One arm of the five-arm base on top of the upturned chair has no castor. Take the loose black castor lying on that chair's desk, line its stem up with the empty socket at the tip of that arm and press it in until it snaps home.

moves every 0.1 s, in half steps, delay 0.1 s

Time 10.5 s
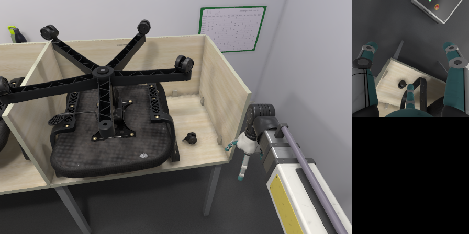C542 R573678384501600500401501483142t500418647i571541647m429541647e573617359

hold
R495500509t500504500i497498500m503498500
R487500524500502500500t500507500i494497500m506497500
R475500541500506500500t500510500i492495500m508495500
R462500557500510500500t500510500i491495500m509495500
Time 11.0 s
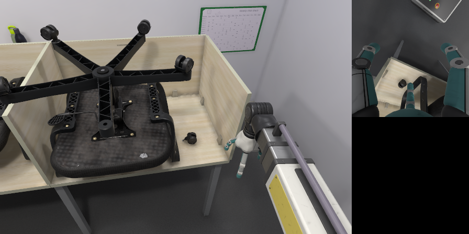C542 R572678387501600500401501484136t500424647i566538647m434538647e572617361

R450500574500512500500t500508500i491495500m509495500
R438500590500512502500t500506500i491495500m509495500
R435500602500512502500t500505500i491495500m509495500
R438500608500510500500t500506500i491495500m509495500
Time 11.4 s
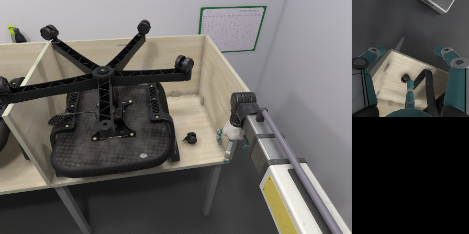C542 R561678403500600500400500492112t500435647i555532647m445532647e564617376

R444500611500508500500t500507500i491495500m509495500
R448500611500506500500t500508500i491494500m509495500
R450500610500506502500t500508500i491494500m509494500
R449500613t500508500i496498500m504498500
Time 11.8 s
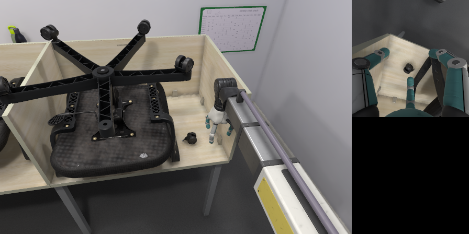C542 R550678425501600499400501497089t500444647i544525647m456525647e554617398

R451500614t500508500i496498500m504498500
R451500614502502500500t500508500
R456500604t500501500i493496499m507496499
R462500589t500512498i481489495m519489495
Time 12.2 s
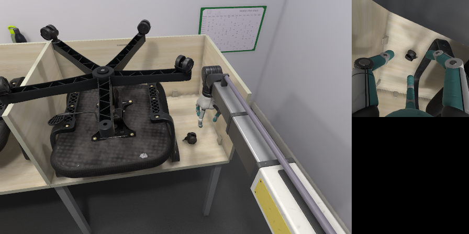C542 R540678448500600500400500499075t500453647i539522647m461523647e545617421

R472500568t500501500i499500500m501499500
R480500551500502500500t500501500i506504501m494503501
R487500530
R493500513t500499500
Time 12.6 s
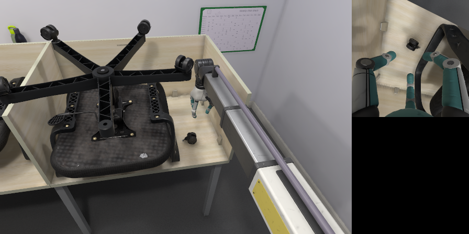C542 R534678461500600500400500500067t500456647i535521647m465520647e539617436

Ri502501500
hold
hold
hold
R500508500e502508500
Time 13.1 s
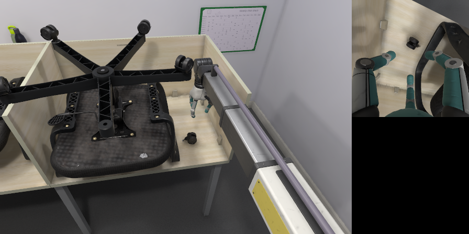C542 R534678462500600500400500500072t500456647i538522647m462522647e538617438

R500520500e502520500
R500534500e502534500
R500546500e502542500
R500558500e502548500
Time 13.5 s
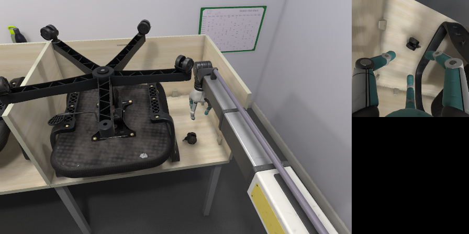C542 R534683462500600500400500500072t500456647i538522647m462522647e538620438

R500562500e502548500
R500562500e502548500
R500560500e502548500
R500560500e502548500
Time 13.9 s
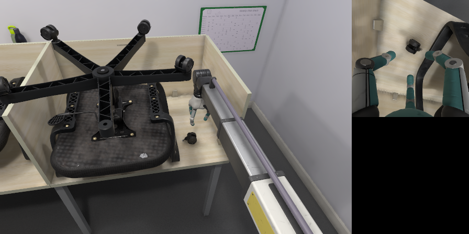C542 R534693462500600500400500500072t500456647i538522647m462522647e538630438

R500562500e502548500
R500560500e502548500
R500562500e502548500
R500560500e502548500
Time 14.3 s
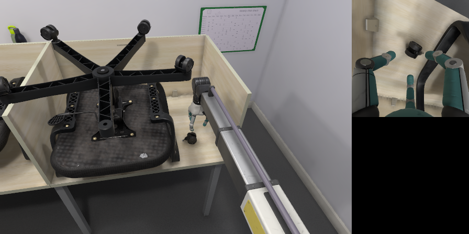C542 R534703462500600500400500500072t500456647i538522647m462522647e538640438

R500560500e502548500
R500558500e502548500
R500550500e502548500
R500538500e502538500
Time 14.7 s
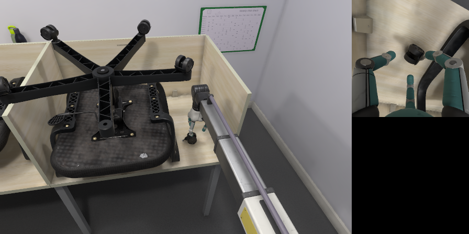C542 R534713462500600500400500500072t500456647i538522647m462522647e538650438

hold
hold
R500498500
hold
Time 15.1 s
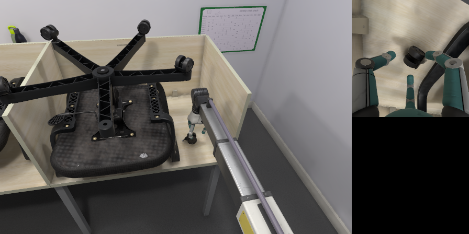C542 R534716462500600500400500500072t500456647i538522647m462522647e538655438

hold
R500504500
R500516500e502516500
R500532500e502532500
R500546500e502542500
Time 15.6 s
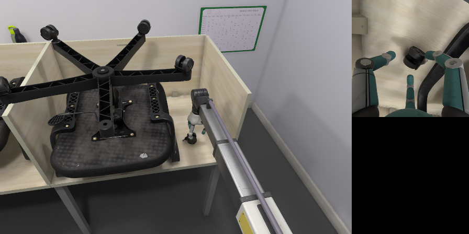C542 R534718462500600500400500500072t500456647i538522647m462522647e538656438

R500552500e502548500
R500548500e502548500
R500536500e502536500
hold
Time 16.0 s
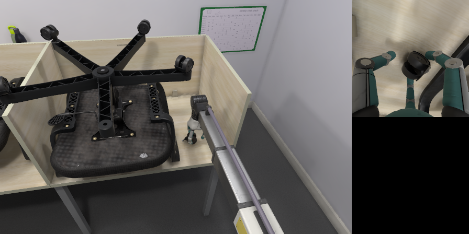C542 R534728462500600500400500500072t500456647i538522647m462522647e538665438

hold
R500498500
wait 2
Rt500502500i498499500m502499500
R500500502500498500500t500505500i496497500m504498500
Rt500505500i496497500m504498500
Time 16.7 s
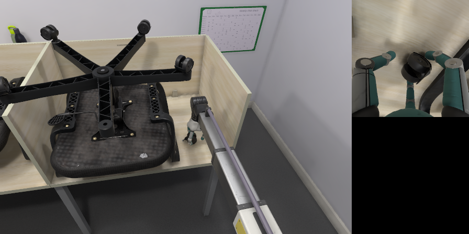C542 R534729462500600500400500500072t500456647i538522647m462522647e538667438

Rt500505500i496497500m504498500
Rt500505500i496498500m504497500
Rt500505500i495498500m504497500
Rt500505500i495498500m505497500
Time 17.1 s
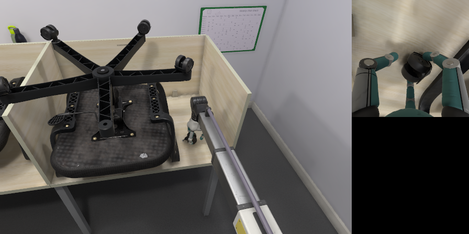C542 R534729463500600500400500499060t500463647i533519647m467519647e538667438

Rt500505500i496497500m505498500
Rt500505500i500499500m501500500
Rt500505500
Rt500505500i500501500
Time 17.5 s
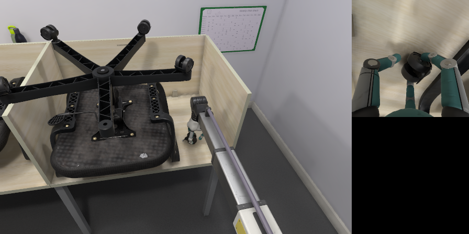C542 R534729463500600500400500499051t500469647i531517647m470517647e538667438

Rt500505500
Rt500505500
Rt500505500
Rt500505500
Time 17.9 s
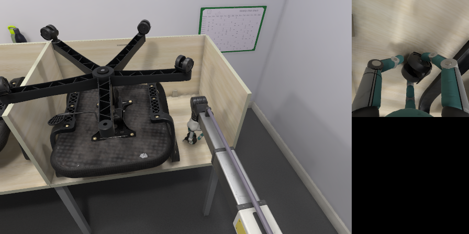C542 R534729463500600500400500499048t500476647i531518647m469517647e538667438

Rt500505500
Rt500505500
Rt500505500
Rt500505500
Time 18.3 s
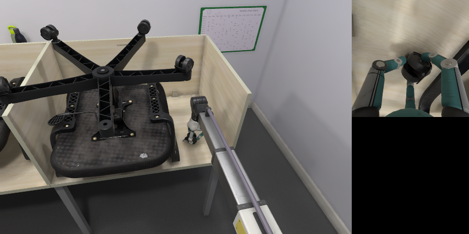C542 R534729463500600500400500499043t500482647i531518647m469517647e538667438

Rt500505500
Rt500505500
Rt500506500
Rt500506497i491495497m509495497
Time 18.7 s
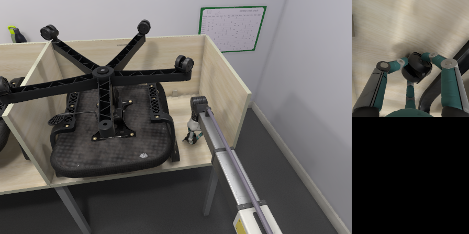C542 R534729463500600500400500499040t500487647i531518647m469518647e538667438

Rt500515490i476486490m524486490
Rt500523482i464479479m536480479
Rt500524483i462480477m538480477
Rt500517488i462485477m539485477
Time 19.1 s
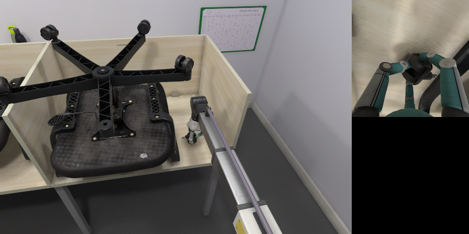C542 R534729463500600500400500499027t500497642i529512645m472512645e538667438

Rt500515490i461486478
Rm539486477
hold
hold
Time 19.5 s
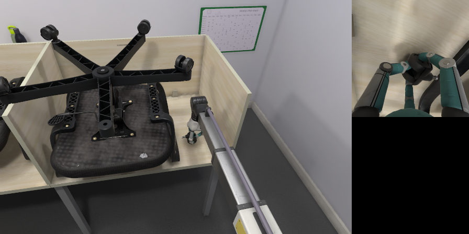C542 R534729463500600500400500499026t500498641i528512645m472512645e538667438

R500496500t500514490i460487477m540487476
R500482500e502482500
R500464500e502466500
R500452500t500513491i459487476m541487475e502454500
R500454500e502456500
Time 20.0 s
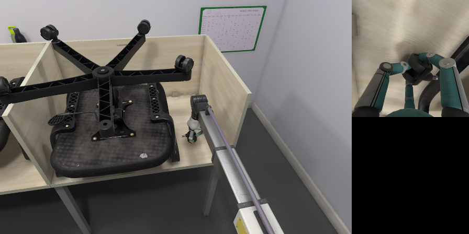C542 R534726463500600500400500499026t500498641i528512645m472512645e538664438

R500468500t500512492e502468500
R500486500
Rt500511493m541488475
hold
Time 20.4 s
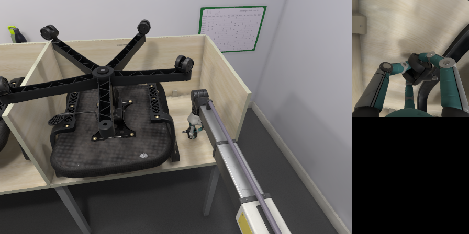C542 R534719463500600500400500499026t500498642i528512645m472512645e538657438

Rt500510494i458488476m542488475
hold
Rt500510494m542489475
Ri459489476
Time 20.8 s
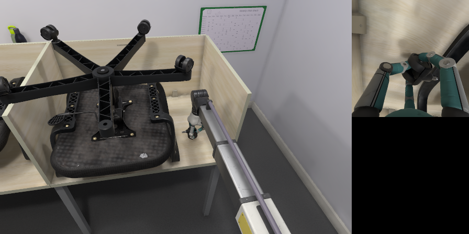C542 R534719463500600500400500499027t500497642i528512645m472512645e538658438

R503498494500504502500t500509495m542490476
R509498471498512504500
R513498442497524508500t500508495i458490476
R516498408493538513500
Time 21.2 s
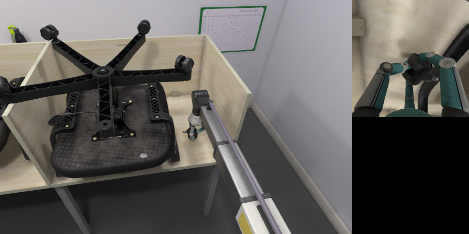C542 R535719461499600500400499503027t500497642i528512645m472512645e539657437

R515498388492548515500t500507496m542490476
R512496378488552516500i459491477m542491476
R504494379486552516500
R496492382484550518500t500506496i458491476
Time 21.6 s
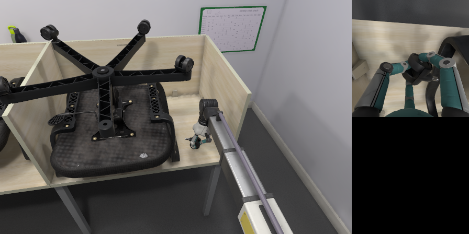C542 R537718440489599496406491533027t500497642i528512645m472512645e547657418

R488490383482550518500t500506497
R481488385480550518500t500505497m542492475
R475486390478548519500
R470482393474546519500t500505497i458492476
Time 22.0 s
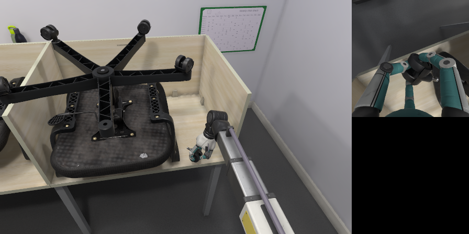C542 R534717416475596491425486565027t500497643i528513645m472512645e553657397

R464480395472544519500t500504498m543492475
R456476398470542520500
R450472401468540520500
R447466403464538520500
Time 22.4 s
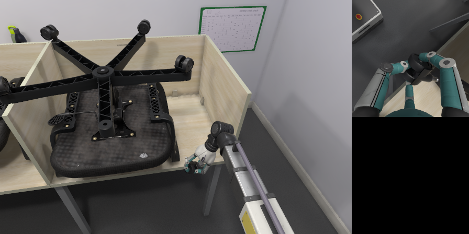C542 R526713394459590485451492587027t500497643i528513645m472512645e555657379

R443462408462536520500t500503499i457492476
R441458410460534521500
R440452414458532521500t500503498
R440446418454528521500
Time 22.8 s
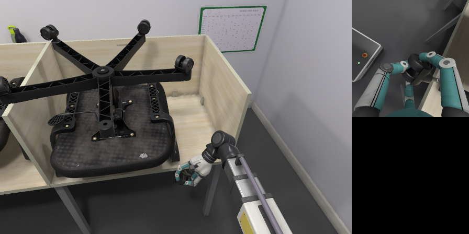C542 R514705375442578476475511596027t500496643i528513645m472512645e554657365

R440442420452524522500
R443438422452520522500
R447436428454518519500
R457442441458512517500t500503499
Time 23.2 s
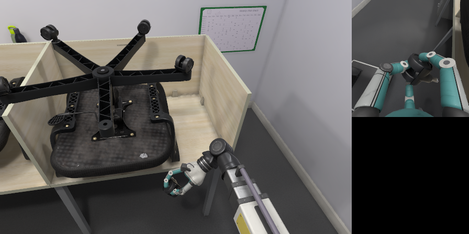C542 R501693358426559466489539592027t500496643i528513645m472512645e552657355

R468450451463508514500
R478460464473506511500
R487470475481504508500i457492475
R493484489
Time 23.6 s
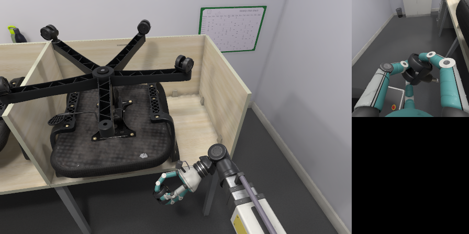C542 R494683347419542459490560580027t500496643i528513645m472512645e550657349

hold
hold
hold
hold
R500494500
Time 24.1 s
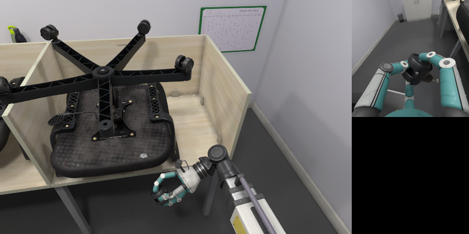C542 R493681346418538458490563577027t500496643i528513645m472512645e550657348

R500484500e500486500
R500474500e500474500
R500464500t500502499e500466500
R500456500e502458500
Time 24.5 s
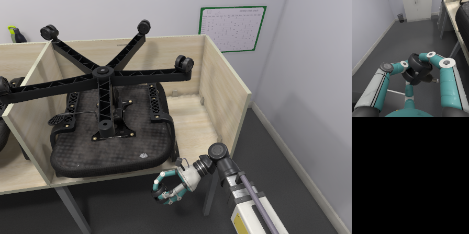C542 R493677346418538458490563577027t500496643i528513645m472512645e550655348

R500446500e502454500
R500440500m543493474e504452500
R502438500e504452502
R502444500e502452500
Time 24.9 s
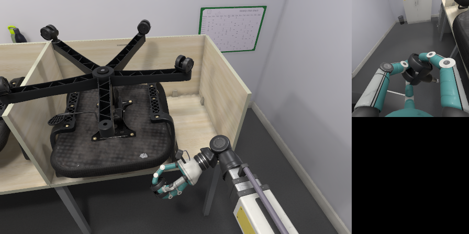C542 R493667346417537458489563577027t500496643i528513645m472512645e550645348

R500444500e502452500
R500446500e500452500
R500448500e500452500
R500448500e500452500
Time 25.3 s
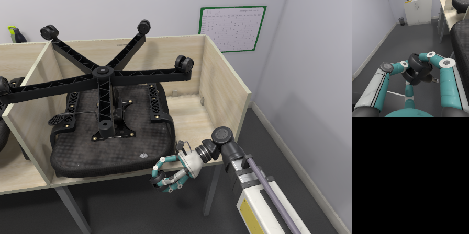C542 R493656346417536458489563577027t500496643i528513645m472512645e550635348

R500448500t500501499e500452500
R500446500e500452500
R500444500e502452500
R500444500e500452500
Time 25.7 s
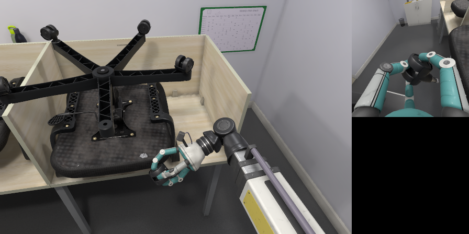C542 R493647346417537458489563577027t500496643i528513645m472512645e550625348

R500446500e500452500
R500446500e500452500
R500448500e500452500
R500448500e500452500
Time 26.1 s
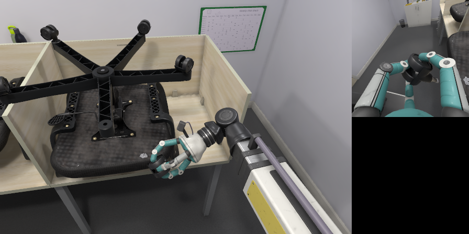C542 R493636346417536458489563577027t500496643i528513645m472512645e550615348

R500446500e500452500
R500446500e502452500
R500446500e502452500
R500448500e500452500
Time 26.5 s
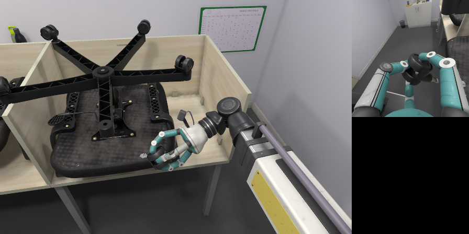C542 R493627346417537458489563577027t500496643i528513645m472512645e550605348

R500454500e500452498
R500462500e500456498
R500474500e500470498
R502486500e500486498
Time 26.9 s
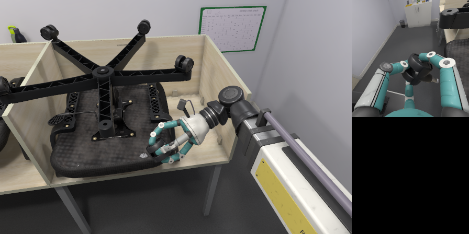C542 R493618346418538458490563577027t500496643i528513645m472512645e550595348

hold
hold
hold
R486488502494506503500
R473476507487514508500
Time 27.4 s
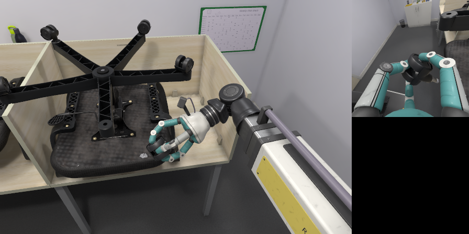C542 R493617346418538458490563577027t500496643i528513645m472512645e550593348

R458460517477522513500
R449450528472528515500
R446444538466530518500
R449444544464530518500
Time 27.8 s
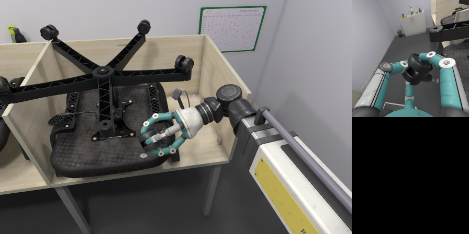C542 R485610349410527465495572569027t500496643i528513645m472512645e547593347

R449444548462526518500
R451444550462524518500
R449446550460522519500
R447450548460520517500
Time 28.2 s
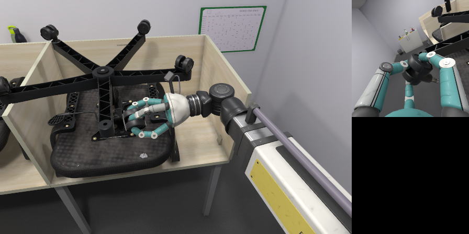C542 R474598359403508478496587549027t500496643i528513645m472512645e542593349

R445452543458516517500
R442456537458512517500
R445464527461508515500
R449472516467506512500
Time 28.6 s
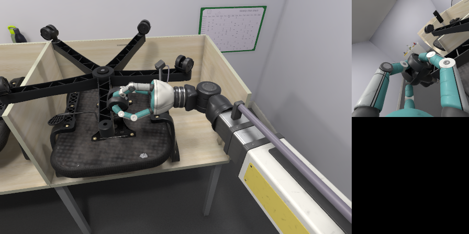C542 R463588368401492490490597523027t500496643i528513645m472512645e534593352

R460480507475504507500
R472486501481502506500
R486492500
hold
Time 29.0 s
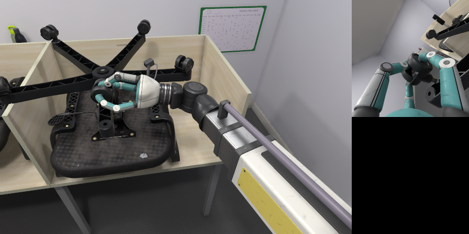C542 R455584371401484495484599504027t500496643i528513645m472512645e526593352

R500500500500500500500
hold
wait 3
R500504480504500500500
R501508460506502497500
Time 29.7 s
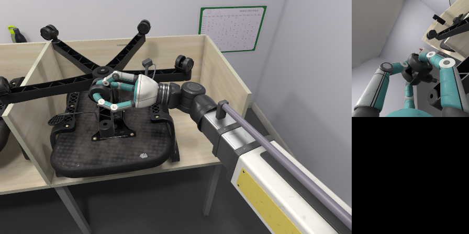C542 R454583371401484496484599503027t500496643i528513645m472512645e525593352

R502510447509502495500
R500512452511502495500
R498512462511502495500
R498512468509502495500
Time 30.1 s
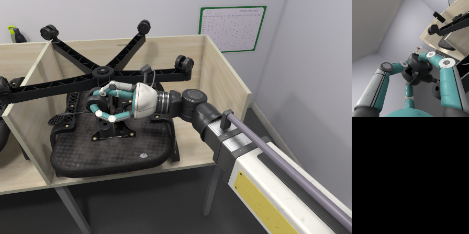C542 R454586361401487496487599510027t500496643i528513645m472512645e526593343

R497512478507502495500
R498510486507500495500
R499508494506500497500
R500506496504500498500
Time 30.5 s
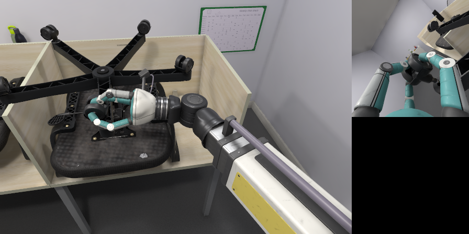C542 R453588357400491496490598515027t500496643i528513645m472512645e527593338

R498506498502500498500
R498506500500500498500
R498506500500500498500
R500504500500500498500
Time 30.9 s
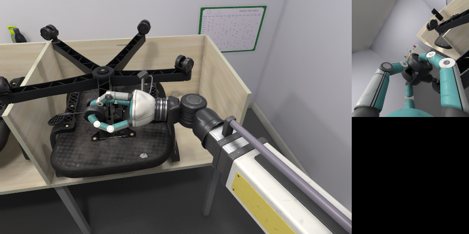C542 R453589357400493496492598516027t500496643i528513645m472512645e527593338

R500504498
hold
R502502498
R502502498500500498500
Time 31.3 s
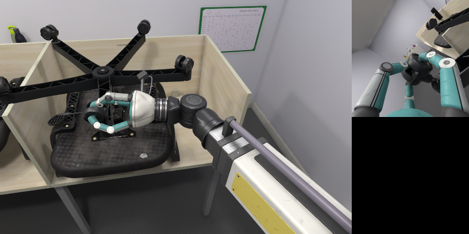C542 R453590357400494496493598516027t500496643i528513645m472512645e526593338

R500502502494500499500
R497504508488498497500
R493504511486498498500
R491506511488498497500
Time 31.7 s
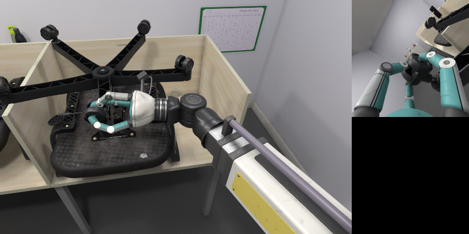C542 R453590357400495496495599511027t500496643i528513645m472512645e526593338

R489506505490498497500
R490506503490498497500
R494504501494500497500
R498502500m543493475
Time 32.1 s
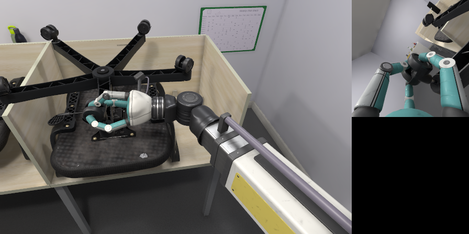C542 R451592359400497495497600503027t500496643i528513645m472512645e524593341

R500500500500500500500
hold
hold
R500504500
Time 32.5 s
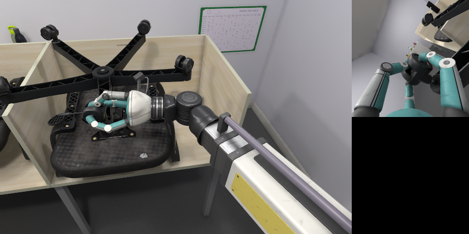C542 R451592359400497495497600503027t500496643i528513645m472512645e524593341

R500518500e500518500
R500532500e500532500
R500536500e500536500
R500528500e500528500
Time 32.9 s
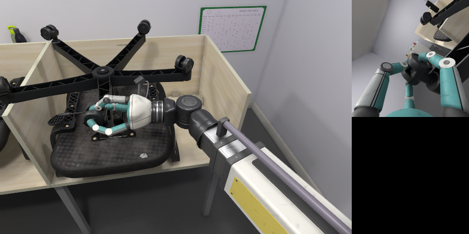C542 R450596359400497495496600503027t500495644i528511645m472511645e524597341

Rt500523483i464486480m535487480
Rt500526481m535489481
R498508500
hold
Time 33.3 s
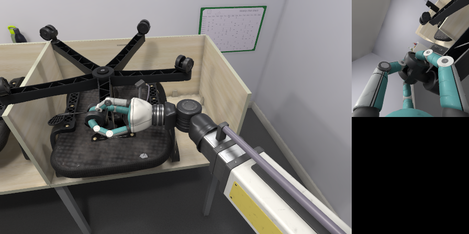C542 R451597359400495495495600502028t500491645i529504644m472503643e524600341

hold
hold
R498504500
R498494500e502486498
R498484500e502476498
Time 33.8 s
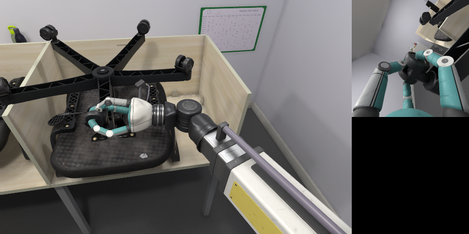C542 R451597359400495495495600502028t500491645i529504644m473504643e524600341

R500482498t500524483e502478496
Rt500521485i464487479m536488479
Rt500516488i463484478m537485478
Rt500515489
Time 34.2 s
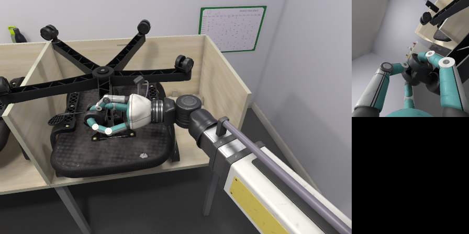C542 R450595359400497495497600503025t500498641i528510644m472509644e524596341

hold
Rt500514490
R502498498
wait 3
Rt500513491i464484479m535484479
Rt500506496i481492492m519492492
Rt500500499i499500500m501500500
Rt500499500i500500501m500500501
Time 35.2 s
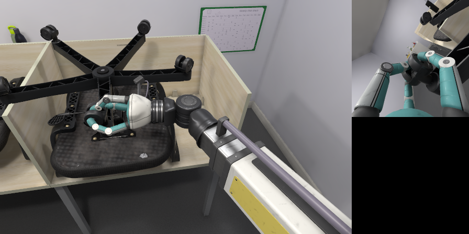C542 R450595359400497495497600503026t500498642i529510645m472509644e524596341

hold
Rt500498501i499500500m501500500
Rt500497500i500500499m500500499
Rt500492501i503503499m497503499
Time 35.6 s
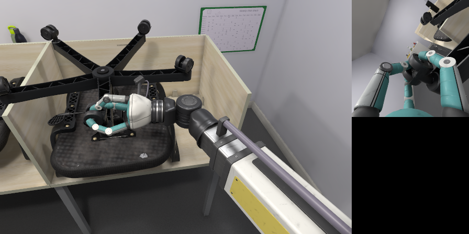C542 R451595359400497495497600503029t500497642i531511646m470510645e524596341

Rt500479503i507509500m493509500
Rt500470504i510511501m489513501
Rt500472503i510510501m490511501
hold
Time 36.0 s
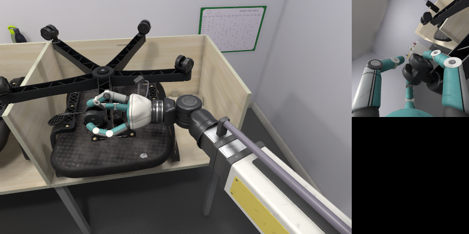C542 R451595359400497495497600503061t500471645i538520646m462520646e524596341

Ri503504501m497503501
R510500501t500494501i504504501m496503501
R524500501t500492500i507505500m494504500
R545496503500500502500t500490500i508505500m492505500
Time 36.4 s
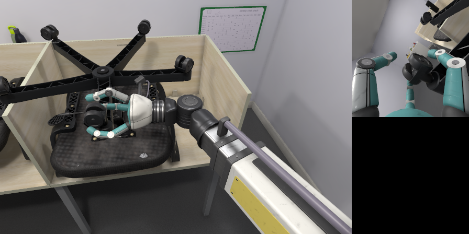C542 R452595359400497495497600503080t500458647i544526647m456525647e525596341

R561490505500500504500m494504500
R573482508499500508500i502501500m498502500
R582476509499500512500i499500500m501500500
R575472507500500514500i498499500m502499500
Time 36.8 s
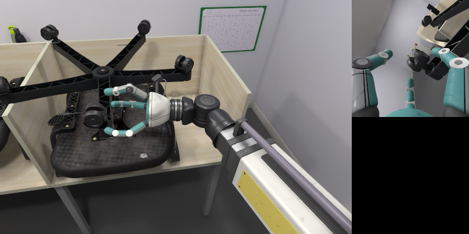C542 R464592360400493495493600502096t500449646i551529647m450529647e534596340

R563472505500500514500i498499500m502499500
R539480504499500510500i498498500m502498500
R518490502i497498500m503498500
Ri497498500
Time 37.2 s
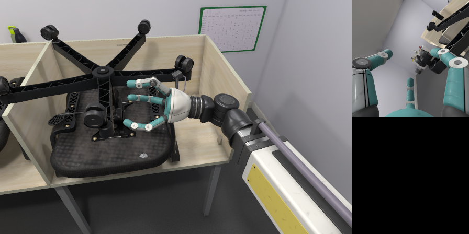C542 R476587361401485495485599502092t500449646i549528647m452528647e544596340

Ri497498500m503499500
Ri497499500m503499500
Ri498499500m502499500
hold
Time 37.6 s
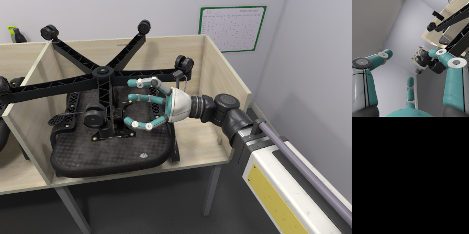C542 R476587361401485495485599502087t500449646i545526647m455526647e544596341

hold
hold
hold
hold
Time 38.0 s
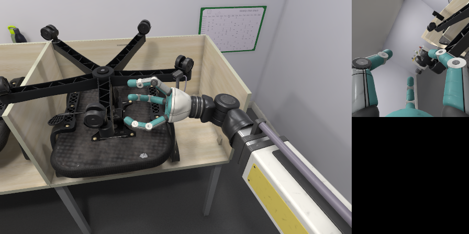C542 R476587361401485495485599502087t500449646i545526647m456526647e544596341

done
